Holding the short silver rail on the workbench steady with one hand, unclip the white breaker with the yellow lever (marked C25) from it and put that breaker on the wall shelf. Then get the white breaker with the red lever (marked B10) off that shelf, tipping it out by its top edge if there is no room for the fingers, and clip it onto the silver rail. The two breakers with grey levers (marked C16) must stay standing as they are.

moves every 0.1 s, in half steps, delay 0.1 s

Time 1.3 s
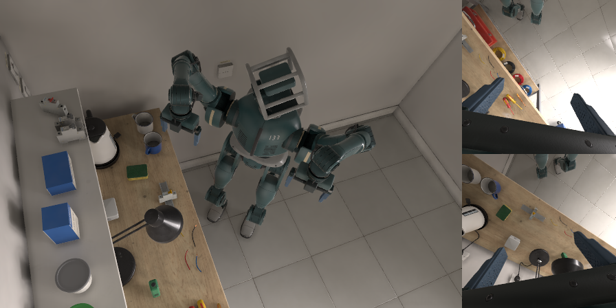C559 R489766424500600500591500459110e489747489 L595765377499600500592501460110e643747421

hold
R500494500 L500494500
R500480500e501482498 L500480500e498482499
R500466500e500464500 L500466500e500464500
R500458500e500456500 L500458500e502456501
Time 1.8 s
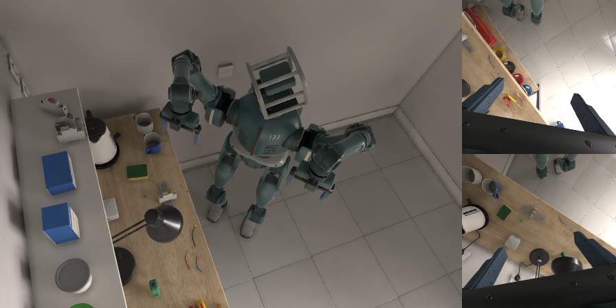C559 R489763424500600500591500459110e489745489 L595762376499600500592500460110e643745421

R500460500e499458502 L500460500e502458501
R500472500e497466503 L500470500e504466499
R500488500
hold
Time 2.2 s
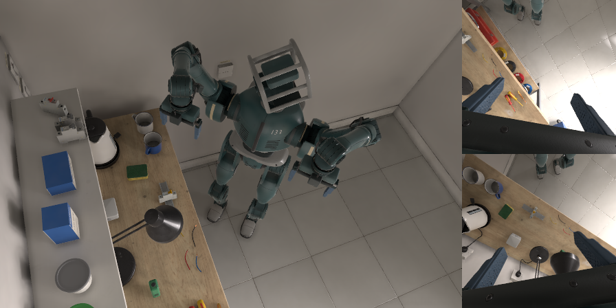C559 R489755424500600500591500459110e489736489 L595755377499600500592501460110e643736421

hold
hold
R501500498500502500460 L498502499500500500460
R503510495496512499460e491504504 L488512499502498501460
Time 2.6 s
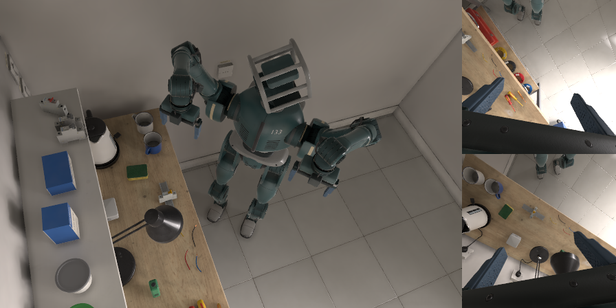C559 R489755424500600500591500459109e489736489 L595755377499600500592501460110e643736421

R509520488492522498460e481508508 L476524498506494502460e496512474
R513528483490532497465e475512510 L466534495510492501460e494520459
R514534479488540499500e469516508 L460542494510490501460e492524452
R516536479486544498500e466518510 L456546495512488501460e486524457
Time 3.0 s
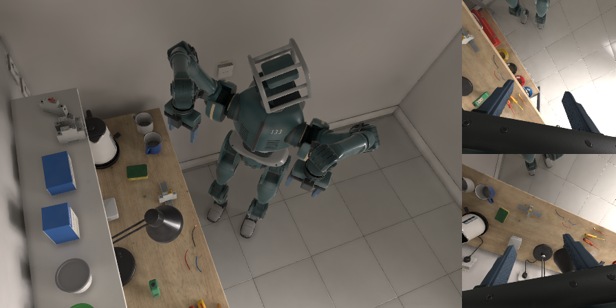C559 R491760421501600494581496442072e486738491 L589761376499600505593503464075e643738416

R517536482485544496500e469520508 L451548498512488503460
R517536482485544496500e469520507 L449552499512488503460
R517538482486546496500e472520503 L451554500512486501460
R517538482486544496500e473520501 L453552498514486502460
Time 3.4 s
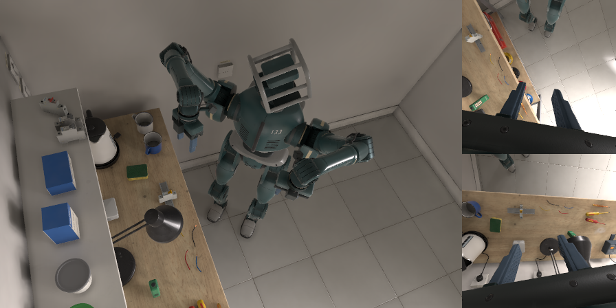C559 R495768416499598483558487420060e479742492 L578772375497599514596507474039e639742408

R517538482485544496500e473522499 L451554500514486504465
R517538484485544496500e474522497 L451554500512486503500
R516540486485544496500e477522494 L452554502512488503500
R516540488485546496500e477520492 L452554502512488503500
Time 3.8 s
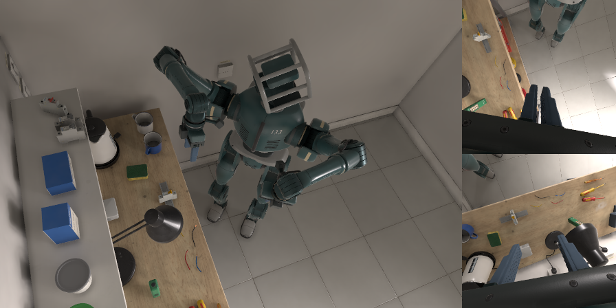C559 R498777413494596473528476407060e473746492 L567784375493597523598510485003e633745404

R516540488485544496500e482518491 L454554503512486501500
R516542488485544496500e491510494 L453554504512486501500
R513542489483544495500e495506495 L453554504512486503500e482536466
R513542491483544495500e496506491 L453554504512486503500
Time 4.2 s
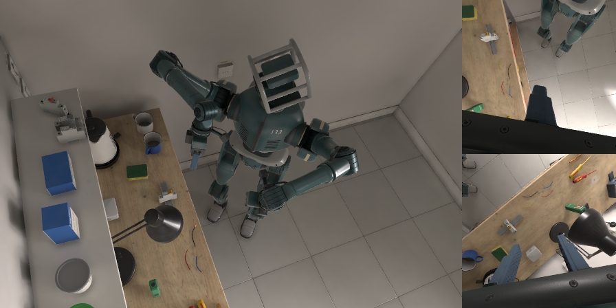C559 R502786410486593465495464407060e470750490 L557796376490595531599512496000e627750399

R513544491483544495500 L455554505512486503500
R512546495483544495500 L453554506512486503500
R511544497483544494500 L452554508512486503500
R511546497483544494500e505498481 L454556509514484504500
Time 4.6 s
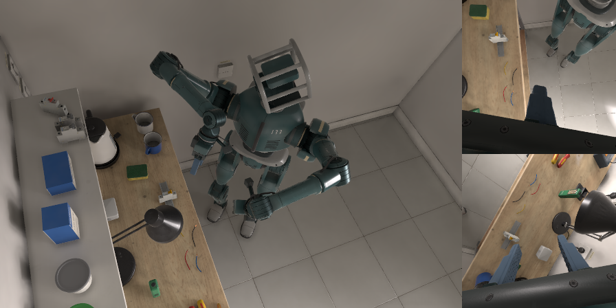C559 R504796408476588459465453419060e470750489 L547808377484591538599514508000e622757393

R511546497481542495500e505500474 L455556507514484504500
R509546498481542495500 L455554507512486503500
R508548502481544495500 L454554511510486503500
R507548504481544495500 L456554511512484503500
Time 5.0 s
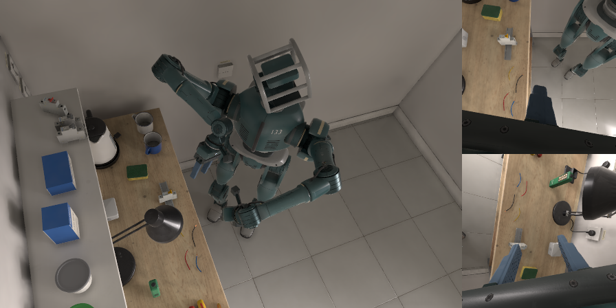C559 R507806408466583457440445442060e472748484 L537820379478587544597514520000e616764389

R505548505481542495500 L456554511512484503500
R503552505479542494500 L455556513512486501500e469532492
R502552507479542493500 L455554513512486501500e469532494
R502552509477542492500 L455556515512484503500e473534493
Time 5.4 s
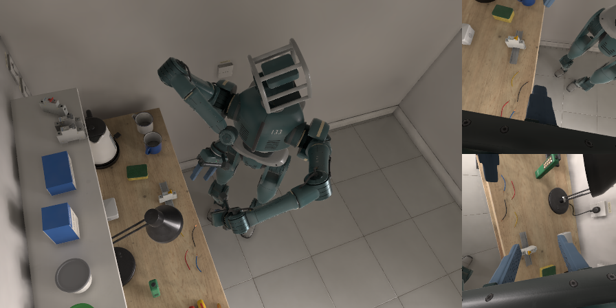C559 R508817409455578457424441473060e478746478 L527832382472582549594513532000e609771386

R499552510477540494500 L455556515512484503500
R499554512477540494500 L457556516510484503500
R497554512477542494500 L457552516510484503500
R495558513477542494500e536508447 L454554517512484503500
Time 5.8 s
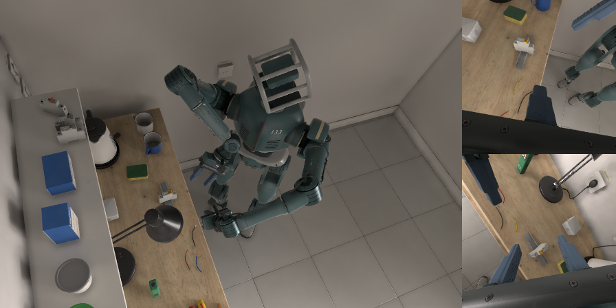C559 R507829411446573459418443507060e485745468 L517844385464578552589511544000e603779385

R490558514477540494500e534514449 L454554517512484503500
R488558515475538493500 L456552520510484503500
R485560519473540493500 L456552519510484503500
R480562520473538493500 L456552519510484503500
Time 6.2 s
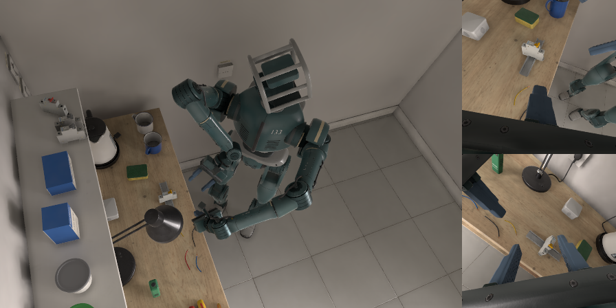C559 R505841414437569464423451541060e492748457 L507856389457572554583509555000e597789384

R475560518473538493500 L457554522512484503500
R470560519471536492500 L457554522512482503500
R463560522469536494500e469568461 L455552521510482503500
R455556521469534494500e439586472 L457550522510482503500e474540514
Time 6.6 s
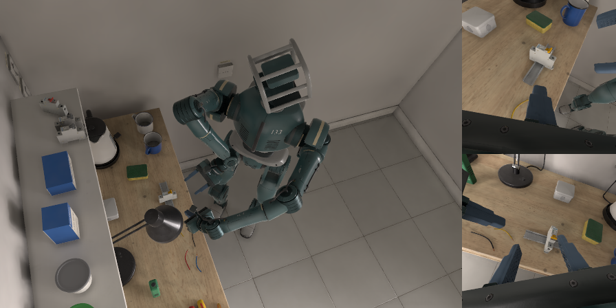C559 R499855418431565468437467570060e494758446 L497868393448567554575505566000e592800385

R446554517469532494500e424592489 L459550524510484503500
R443550514466530495500e420592504 L463546522507484504500
R445542513468528496500e427586518 L469538517507486504500
R454532509474522497500e438570525 L476530514506490502500
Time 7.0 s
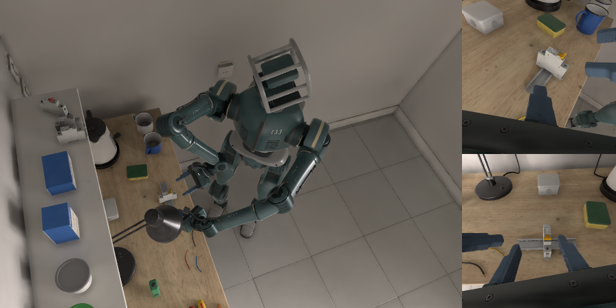C559 R488866422426560470455489589060e479777443 L489878398441562551566502575000e586809388

R466522506482516499500e455552523 L482522512504492501500
R481510503490508499500e475530516 L492512506
L499504502502498501500
R502500501
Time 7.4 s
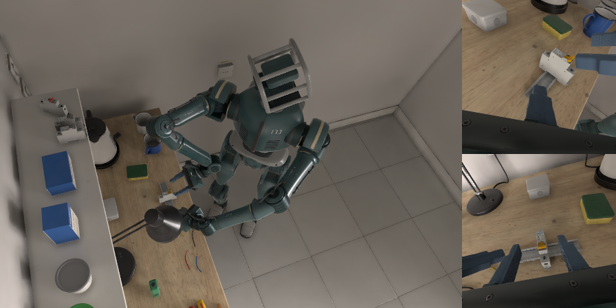C559 R481870423424557470464500593060e469789448 L486882400438560550563500578000e584815390

hold
hold
hold
R485518494500500500485e490520508 L491520504
R472536489500502500500e475544518 L482540508500502500500
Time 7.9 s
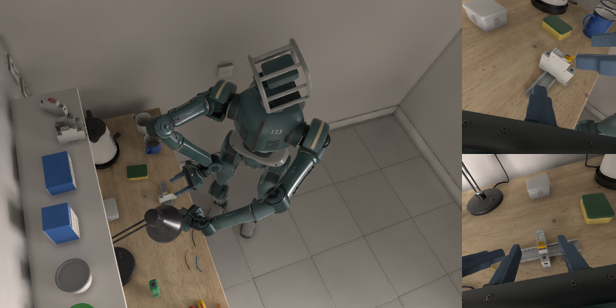C559 R481871423424557470464500593060e469789448 L486883400438560550563500578000e584815390

R462548488e466560528 L479550511
R462550488e467558531 L484544506
R468548490500500500500e475554526 L493536502e487542526
R476542490e482548522 L500528500e497524512
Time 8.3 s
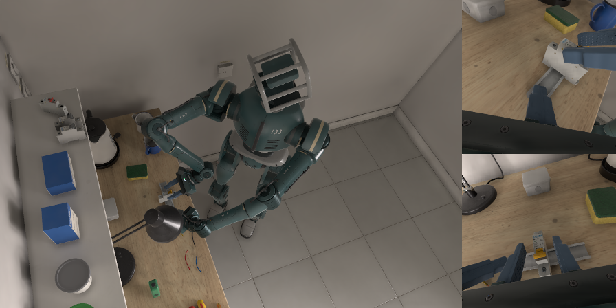C559 R473881421423557472465500594045e462800453 L482892402438560551564500577000e578824397

R482538491e487542519 L502526499e496524514
R483532494e493528513 L505528497
R489520495e499514504 L506530500
hold
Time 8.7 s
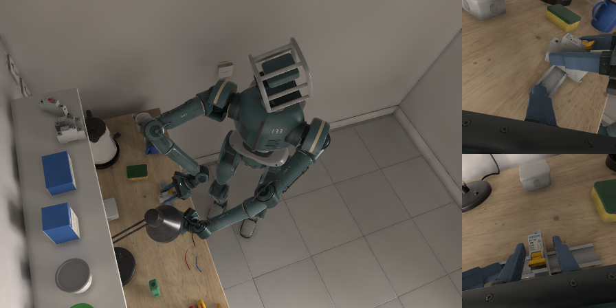C559 R469888419423557471465500594045e459808457 L482894401437558551563501578000e577829400

L506530502
R499500498500500500460
R498500499500500500460
R499502498500500500460
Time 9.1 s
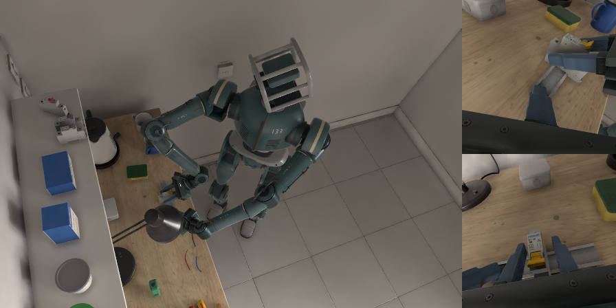C559 R469889419423557471465500594038e459809457 L482894401436558551563501578000e578829400

R497502497501500498466
hold
hold
hold
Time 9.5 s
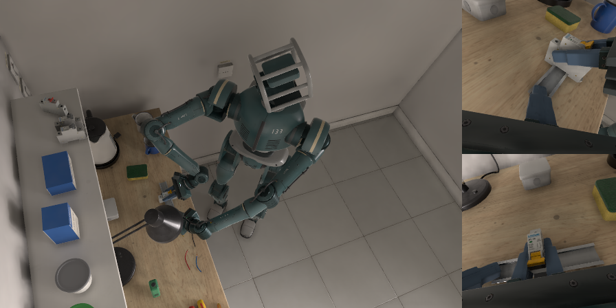C559 R469889419423557471465500594017e459809457 L482894401436557551563501578000e578830400

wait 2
R497494497
R497486497
R496480499
R498480499
R498486499500500500500
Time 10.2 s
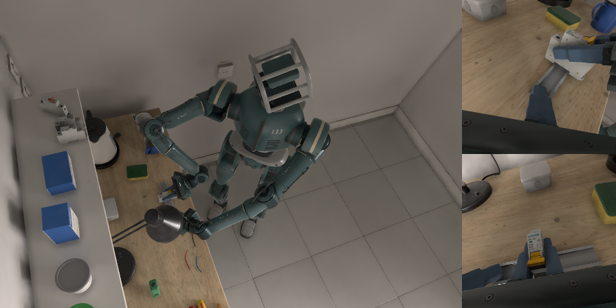C559 R469886419423557471465500594017e459807458 L482894401436557551563501578000e578829400

R499486498
R499492498
hold
hold
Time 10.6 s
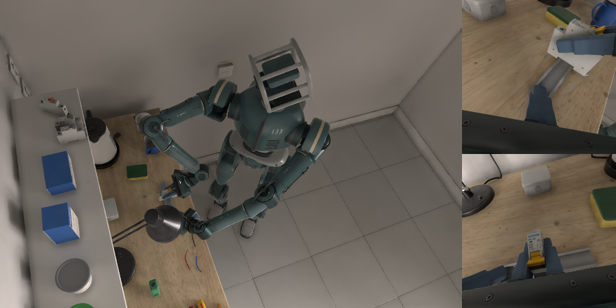C559 R469883419423557471465500594017e458806459 L482894401436557551563501578000e578829400

hold
hold
R497504497
R495504495
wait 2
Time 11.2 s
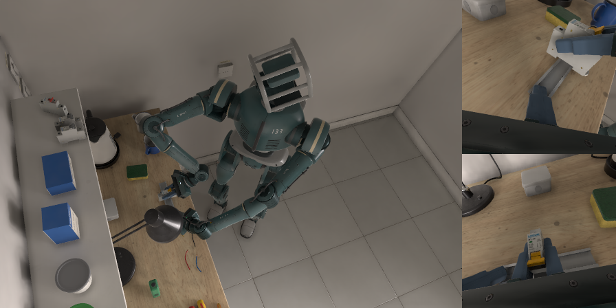C559 R469883419423557471465500594017e458806459 L482894401436557551563501578000e578829400

hold
R487478503 L506526502
R475452508501500502500 L504524501
R467430508e481448543 L504522501
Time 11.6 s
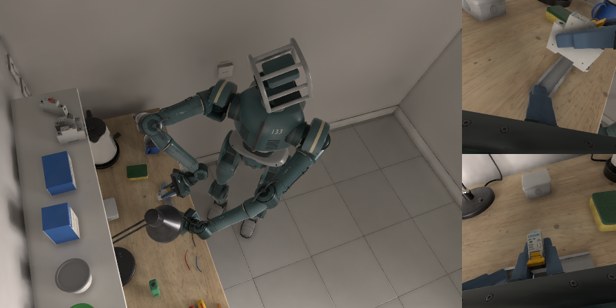C559 R468880419423557471465500594017e457804460 L482894401437558551563500577000e578829400

R467416502501500502500e481438549
R467406493501500502500e484436554
R466402487501498504500
R470402482
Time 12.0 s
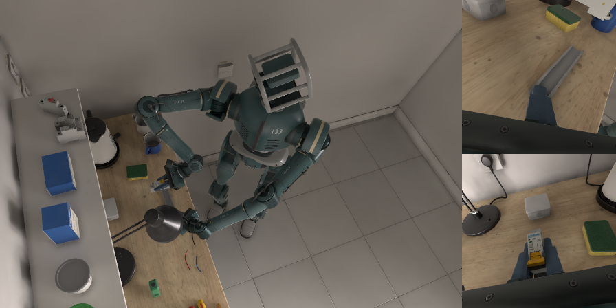C559 R461861420422556471464498593017e453792471 L482894401437558551563500577000e578829400

R470402480499498504500
R472404480e501456544
R472402480499498504500
R474402481499496504500
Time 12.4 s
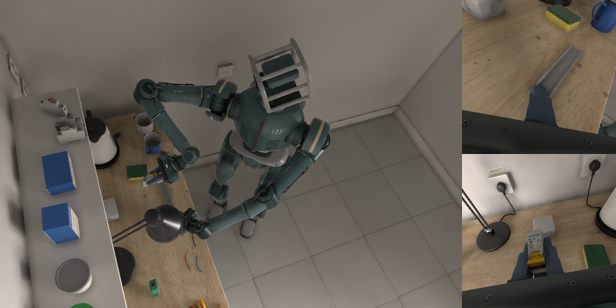C559 R455839416421554470463498593017e452782482 L482894401437558551563500577000e578829400

R474400481
R473400483499498502500e506470534
R473400485498496501500e511470530
R474402487498496501500
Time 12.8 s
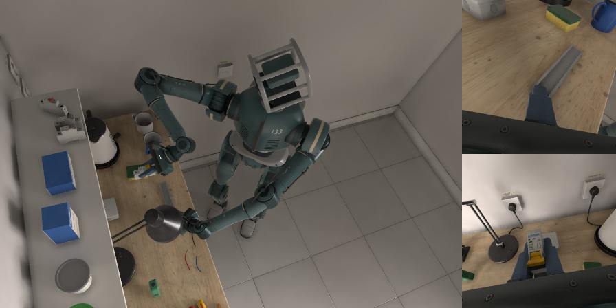C559 R450817413421552468461498592017e452775491 L482894401437558551563500577000e578829400

R474400489498496501500
R475402492499496504500
R475402492499496504500e510476517
R475402493498496501500e512474516
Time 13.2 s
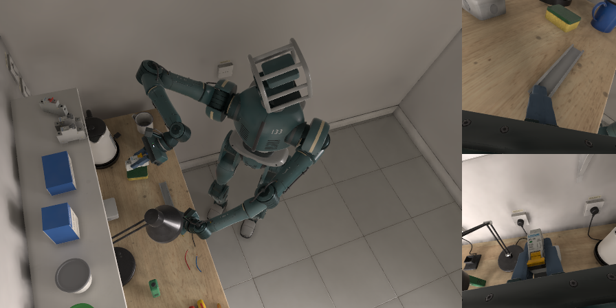C559 R445795411422551464458498591017e454771497 L482894401437558551563500577000e578829400

R472400495498496501500e513476514 L503522503497502495500
R470400494498496501500
R466404495498494501500
R460406496498494501500
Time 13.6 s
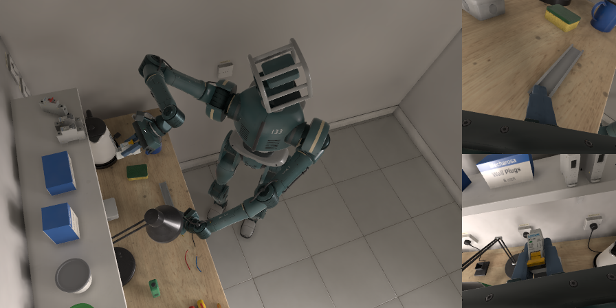C559 R439773410423550461455500589017e457766499 L482894401437558552564500577000e577829400

R452412496498494501500 L506522502
R440426491
R433440489498496501500e510486492
R439462486
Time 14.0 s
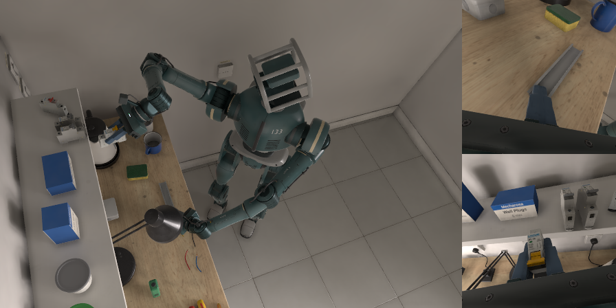C559 R428754410424549457451501587017e459762498 L482894401437558552564501577000e578829400

R453478490499496502500
R473494493
R488500497
hold
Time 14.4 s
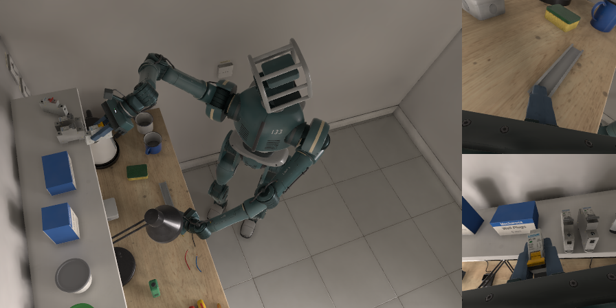C559 R420750408425548455449500586017e460761497 L482894401437558552564500577000e578829400

R497502497
R493504496501502498500 L504522501
R479510493502508494500
R461516490504514491500
R446522486505518489500
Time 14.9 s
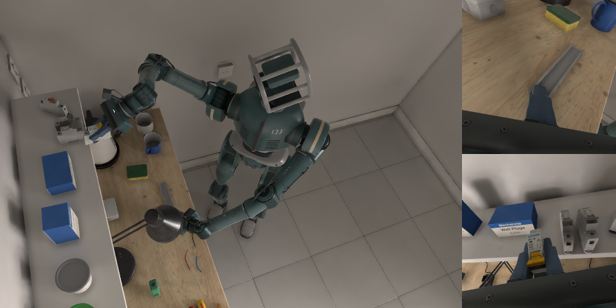C559 R418750408424549457452501588017e460761496 L482894401437558551564501577000e578829400

R438524484505518489500
R440524482504514493500
R449520483
R458520485500502500500
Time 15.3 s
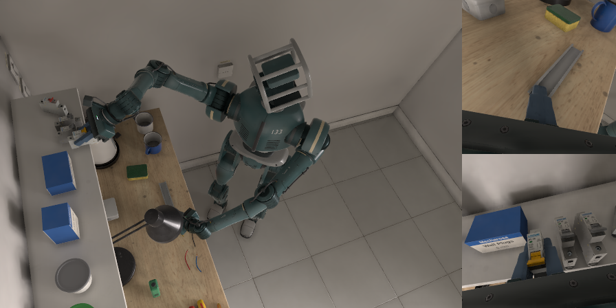C559 R406755406424557469463501593017e462760486 L482894401437558552564500577000e578829400

R466520487
R480520491
R493520494
R497514497
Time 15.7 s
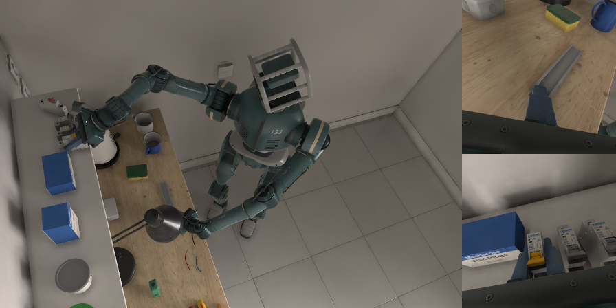C559 R400759403423557470464501593017e461762483 L482894401437558552564500577000e578829400

R497508497501500498510
R497508497501500498509
hold
R496504499
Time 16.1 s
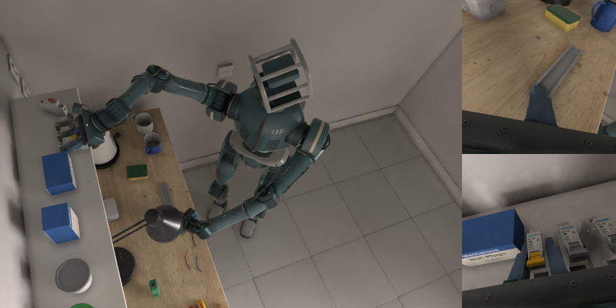C559 R400760403424557470464501593026e461763483 L482894401437558552564500577000e577829400

R500500500
R515484504
R532468510
R545458516
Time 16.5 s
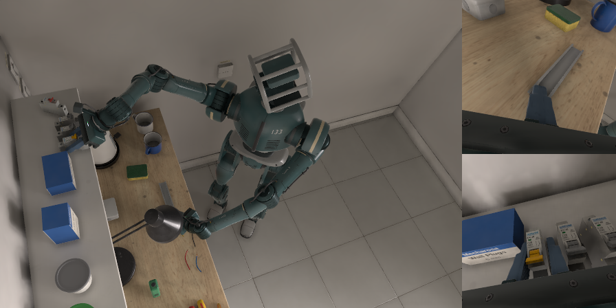C559 R401759404424557470464501593026e461762484 L482894401437558552564500577000e578829400

R544454520
R531454531e512476524
R515456547502498501540
R484462570502494501540
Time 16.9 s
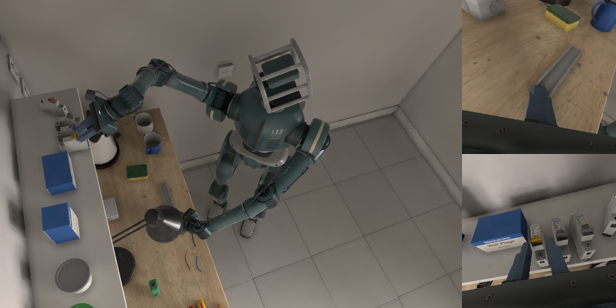C559 R411748409424557469464501593026e463757488 L482894401437558552564500577000e577829400

R459472585500492500540
R443484591500492500540
R442494586500492500536
R443504582502492501500
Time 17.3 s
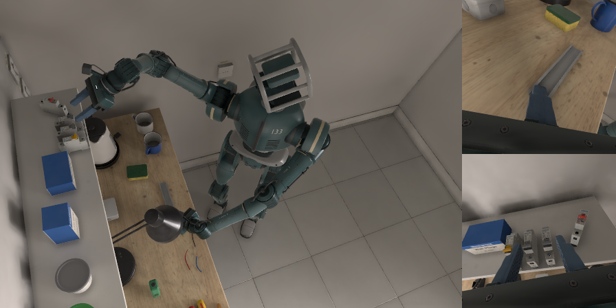C559 R405742427425557465459501591059e460760500 L482894401437558552564500577000e577829400

R445512577502494499500e479540540
R454520556502494499500e481540526
R464524536e483534516
R479514515
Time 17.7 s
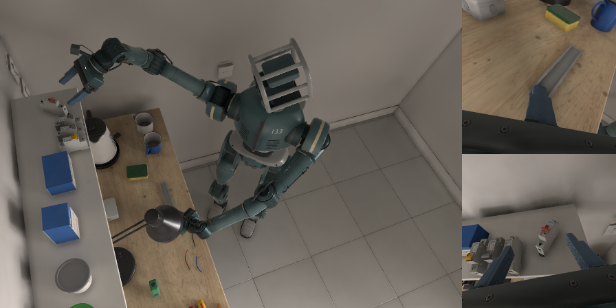C559 R394744444428557462453500588086e456768509 L482894401437558552564501577000e577829400

R493506502500500500500
R499502498
hold
hold
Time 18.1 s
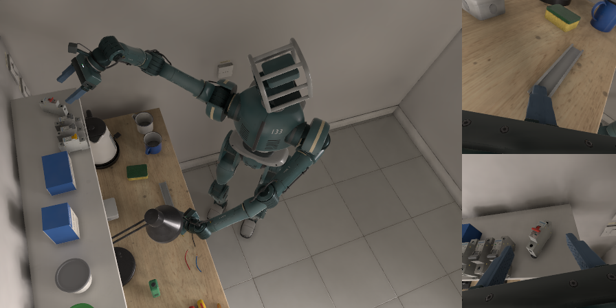C559 R392745446428557461453500588086e455770510 L482894401437558552564501577000e577829400

hold
R495502495
hold
hold
hold
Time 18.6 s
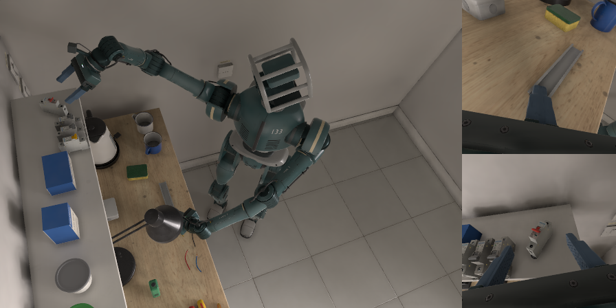C559 R392745446428557461453500588086e455770510 L482894401437558552564500577000e577829400

R481518487
R464532478500502500500
R457540476
R458538477
R460536479
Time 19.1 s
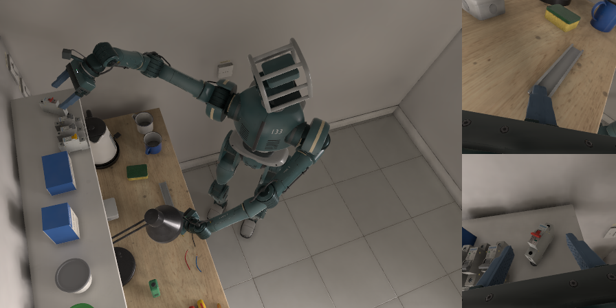C559 R386750443427557462454500589086e454772508 L482894401437558552564500577000e577829400

R462536480
R464534480
R466530481500500500482
R478518488
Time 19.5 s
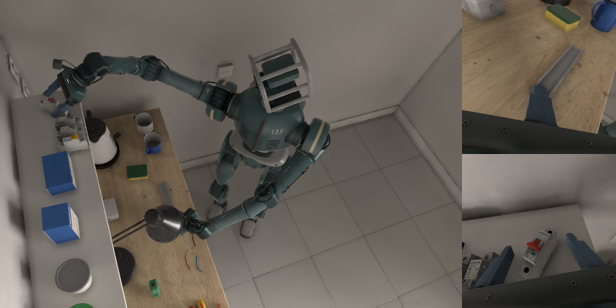C559 R378757439427557462454500589086e453774506 L482894401437558552564500577000e577829400

R490508497500500500465
R493502504
R493502504500500500466
R493502504
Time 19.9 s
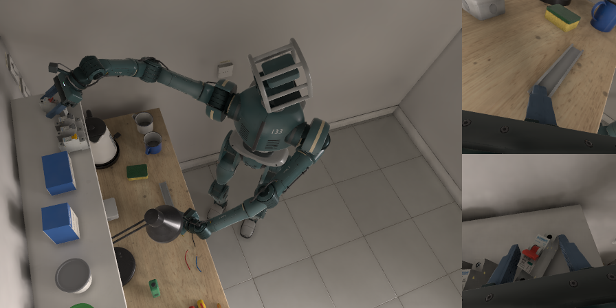C559 R376759439427557462454500589059e452774505 L482894401437558551564501577000e577829400

hold
R496504501
R496504499500500500466
hold
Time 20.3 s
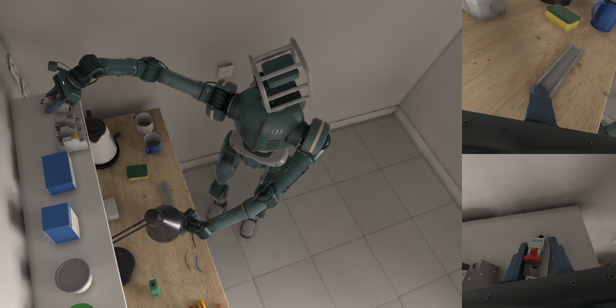C559 R375759440427557462454500589034e452775505 L482894401437558552564500577000e577829400

hold
hold
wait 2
R499500498
R509488504
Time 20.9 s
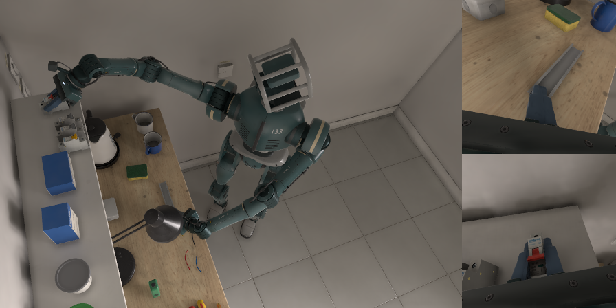C559 R375759440427557462454500589017e452775505 L482894401437558552564500577000e577829400

R526476513
R547480525
R566490534
R575498538
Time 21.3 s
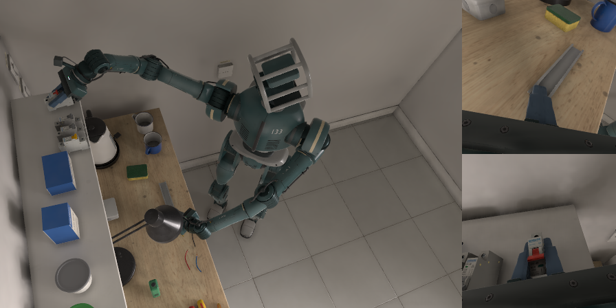C559 R381756443427557462454500589017e452775509 L482894401437558552564500577000e577829400

R575500538
R575500538502500499500
R573500538
R562502531
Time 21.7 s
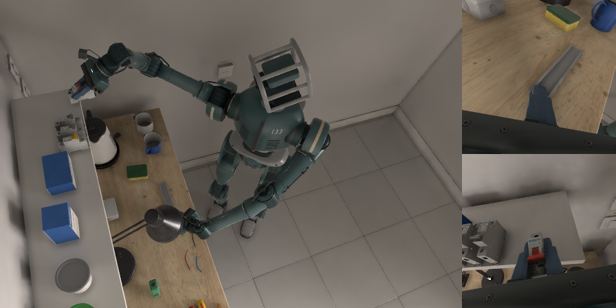C559 R398755452427557462454500589017e452781518 L482894401437558552564500577000e577829400

R546502522e498516508
R524502510e497510497
hold
hold
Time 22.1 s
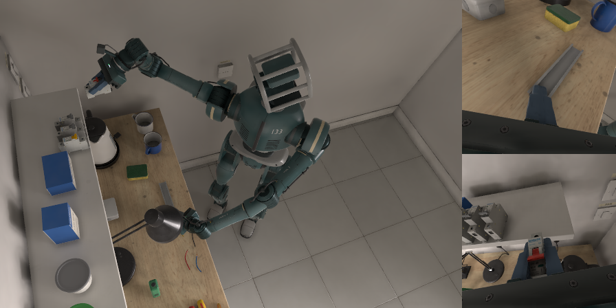C559 R409754458427557462454500589017e451785520 L482894401437558552564500577000e577829400

hold
R510522484501500498500
R520546470501502498500
R527566461503504497500
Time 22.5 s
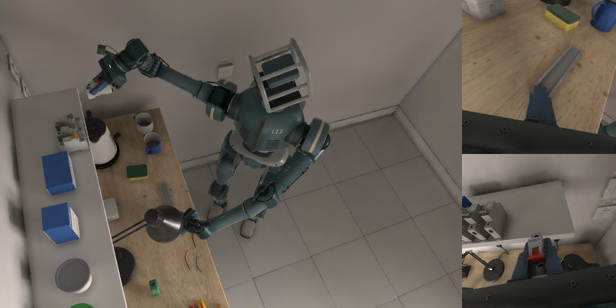C559 R410756457427557462454500589017e451785520 L482894401437558552564501577000e577829400

R532578455503504495500
R535586451503504495500
R535588451503504495500
R535590451502504494500
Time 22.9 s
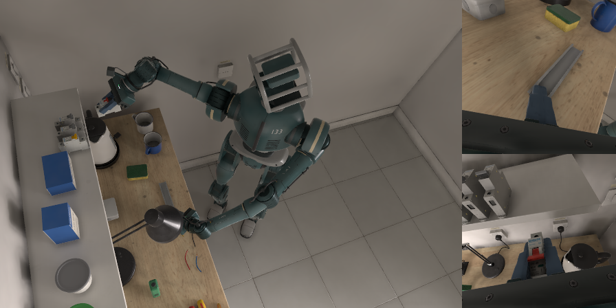C559 R417772448427560466457499590017e450790520 L482894401437558552564500577000e577829400

R535590453501504496500
R536590456503504497500
R535588460503504495500e498496485
R537592460502504494500e498494485
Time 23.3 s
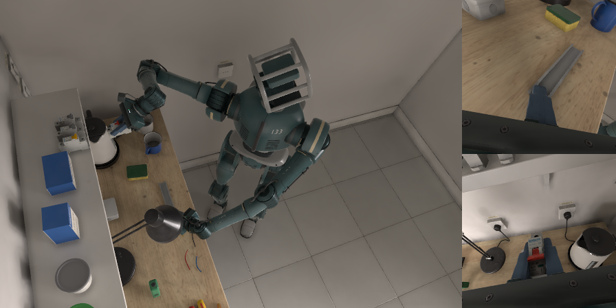C559 R426791438428562469460499592017e449792518 L482894401437558552564500577000e577829400

R539592463501504496500
R538594464501504496500
R538592464501502496500
R540592467501502496500
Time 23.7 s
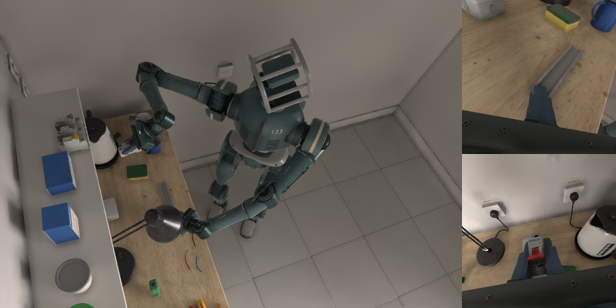C559 R435811430429564472463499593017e448791513 L482894401437558552564500577000e577829400

R539592471501502496500
R541594471501502496500e496496451
R542596474502502494500e498498446
R541594478e501502442
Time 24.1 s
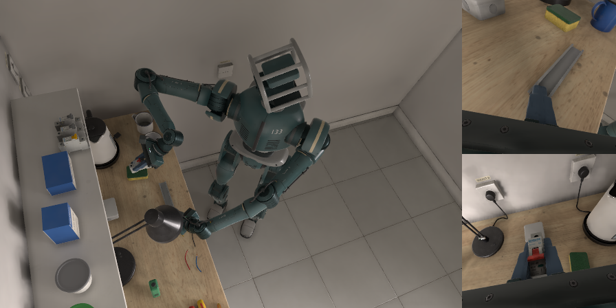C559 R444831424430566474465500594017e447791504 L482894401437558551564501577000e577829400

R540596479501502496500
R540596481
R539598483
R538598487
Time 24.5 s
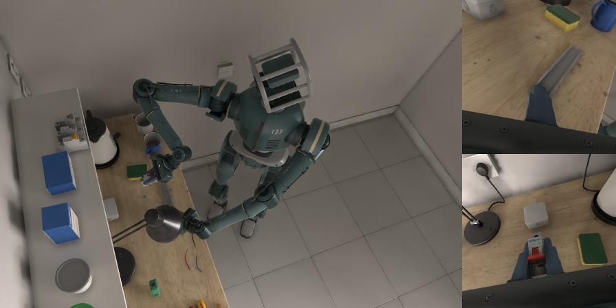C559 R453851419431568475466500594017e448793490 L482894401437558552564500577000e577829400

R537598491499498498500e512532439
R534594494
R530586495500498500500
R523572498500498500500
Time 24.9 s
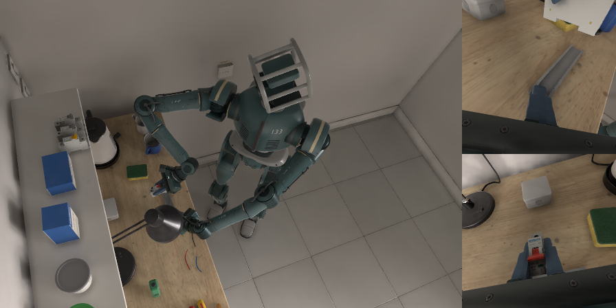C559 R461872417431568474465501594017e450801476 L482894401437558551564501577000e577829400

R517552498500498500500
R509528498500498500500
hold
hold
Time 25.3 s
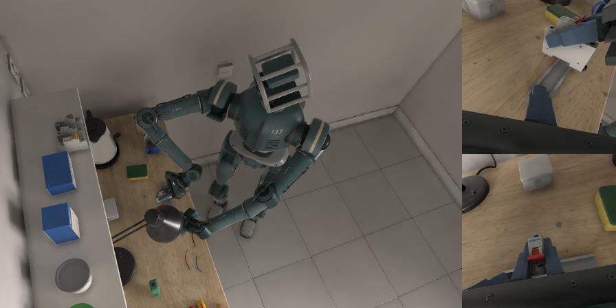C559 R466884417431567473464501593017e452808470 L482894401437558552564500577000e577829400

R498500499
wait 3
R498500499
hold
hold
R498502499
hold
R500508500
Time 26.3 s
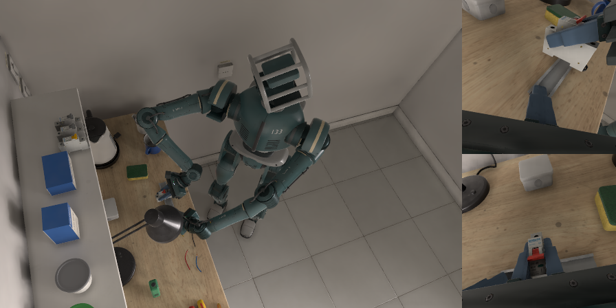C559 R466884418431567473464501593017e452808470 L482894401437558552564500577000e577829400

R500520500500502500500 L504524501
R500526500
R501522502
R504514501e502502494
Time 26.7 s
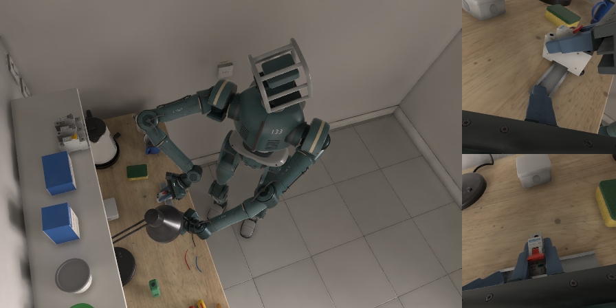C559 R466887418431567474465501594017e453810469 L482894401437558552564501577000e577829400

R506508502e504500491
R506504502500500500500
R506502502499500502500
R506502502498500506500
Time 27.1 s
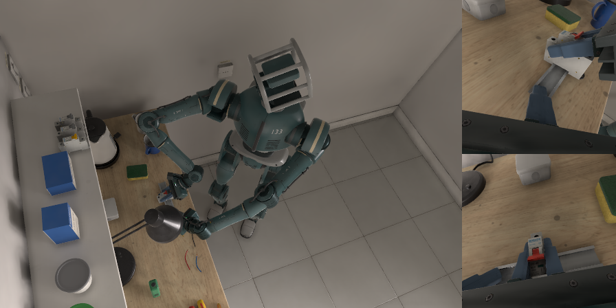C559 R467888418430566473465501594017e453811468 L482894401437558552564501577000e577829400

R506502502495500511500
R504504501495500513500
R501504498497500510500
R499510498498500506500
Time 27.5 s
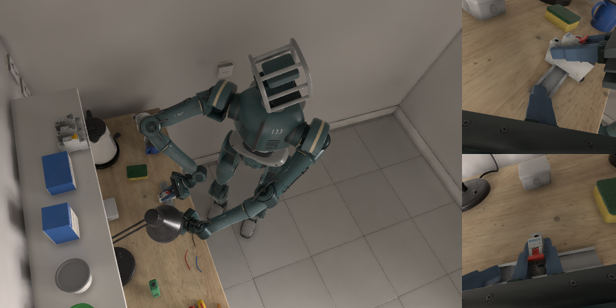C559 R468888419425559471465501594017e455813464 L482894401437558552564501577000e577829400

R498516499
R496522499
R494528498
R494530498
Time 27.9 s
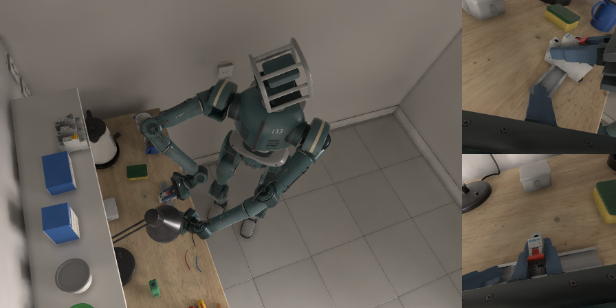C559 R468888419423557471465501594017e456814463 L482894401437558551564501577000e577829401

hold
R494526498
R494518498
R494510498
R494502498
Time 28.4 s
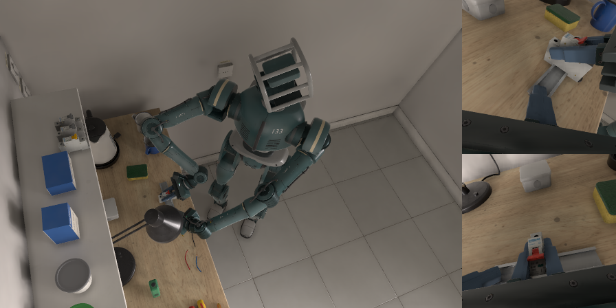C559 R468888419423557471465501594017e456815463 L482894401437558551564501577000e577829401

R494498498
R494494498
R494492498
R496492499
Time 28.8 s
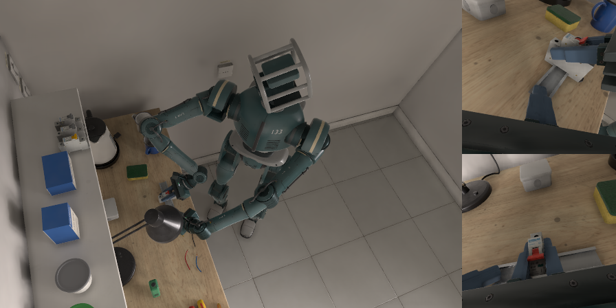C559 R468888419424557471464500593017e456814464 L482894401437558552564500577000e577829400

hold
hold
R496500499
R496504499497502497528
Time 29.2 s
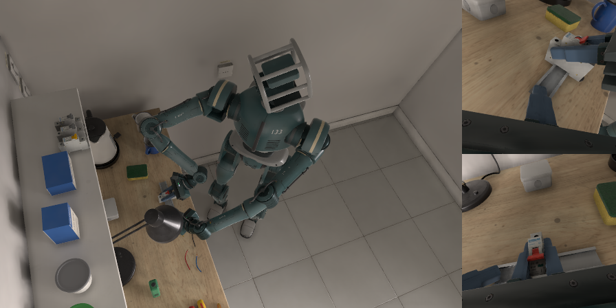C559 R468888419423557471464499593017e456814463 L482894401437558552564500577000e577829400

R496504499
hold
R499504498500500500500
hold
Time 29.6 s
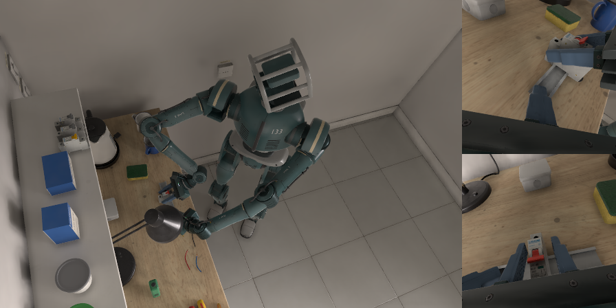C559 R468888419424558471465501594045e456814464 L482894401437558552564501577000e577829400

hold
R496500499 L506522502
R489478495503500497500e492472508 L506504502
R480452491504500493515 L506482500
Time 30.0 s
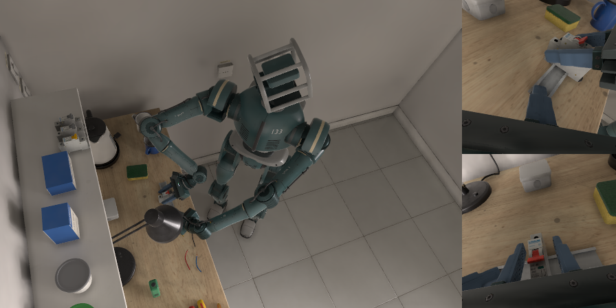C559 R467888419424558471465501594045e456814464 L482894401437558552564500577000e577829400

R472430489505500489500 L510456492
R470416490505500487500 L518436486498500499540
R470410488505500487500 L532428473498500499540
R472414487505500487500e486448552 L542426465500500500540
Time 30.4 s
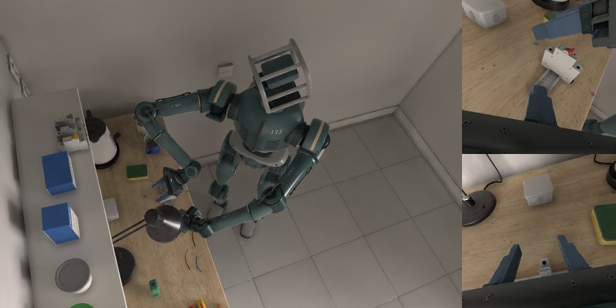C559 R461871416429565473465500594060e451803473 L485884399438560551564501577003e582820393

R476428490503500488500e493458542 L545424462502500501540
R483446494502500492500 L544428466502502501534
R490470497 L537440470
L526456478501500498500e523458490
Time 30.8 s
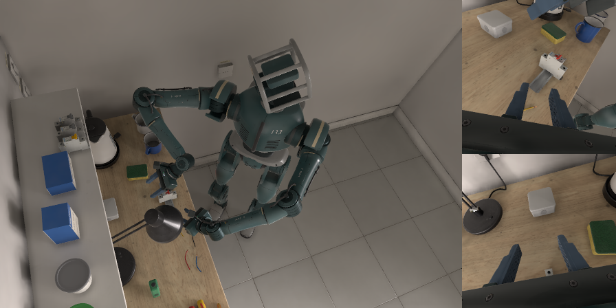C559 R457857414434571474465501594060e449794483 L495868391438560551564500577039e593807384

R499502498 L513478489e509474496
L503494497
R500502500
hold
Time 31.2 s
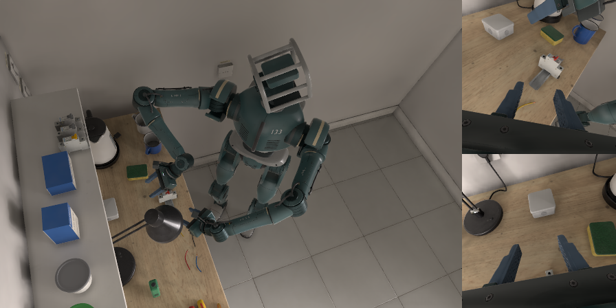C559 R457857414434571475465501594060e449794483 L497864389439560551564500577050e597802383

L500500500
hold
hold
R501500502
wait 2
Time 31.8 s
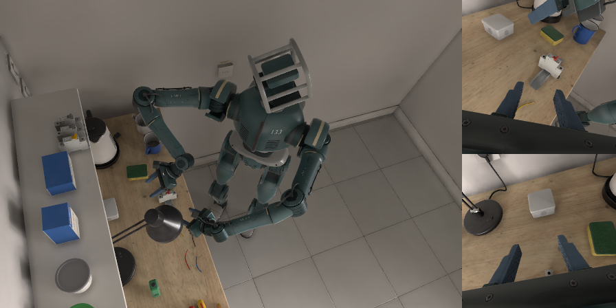C559 R457857415434571475465501594060e449794483 L497864389439560551564500577050e597802383

hold
hold
hold
hold
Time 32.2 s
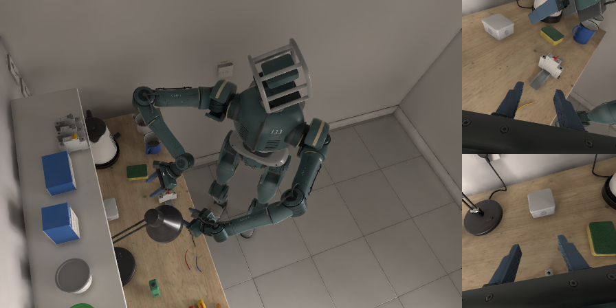C559 R457857415434571475465501594060e449794483 L497864389439560551564500577050e597802383

hold
hold
hold
hold
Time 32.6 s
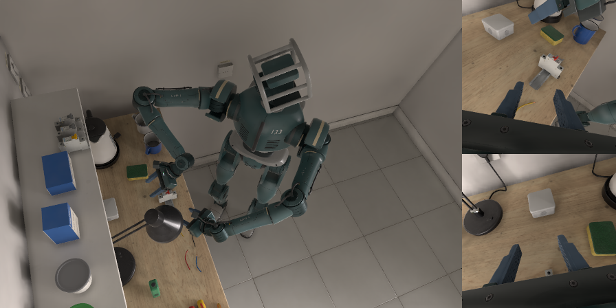C559 R457857415434571475465501594060e449794483 L497864389439560551564500577050e597802383

done
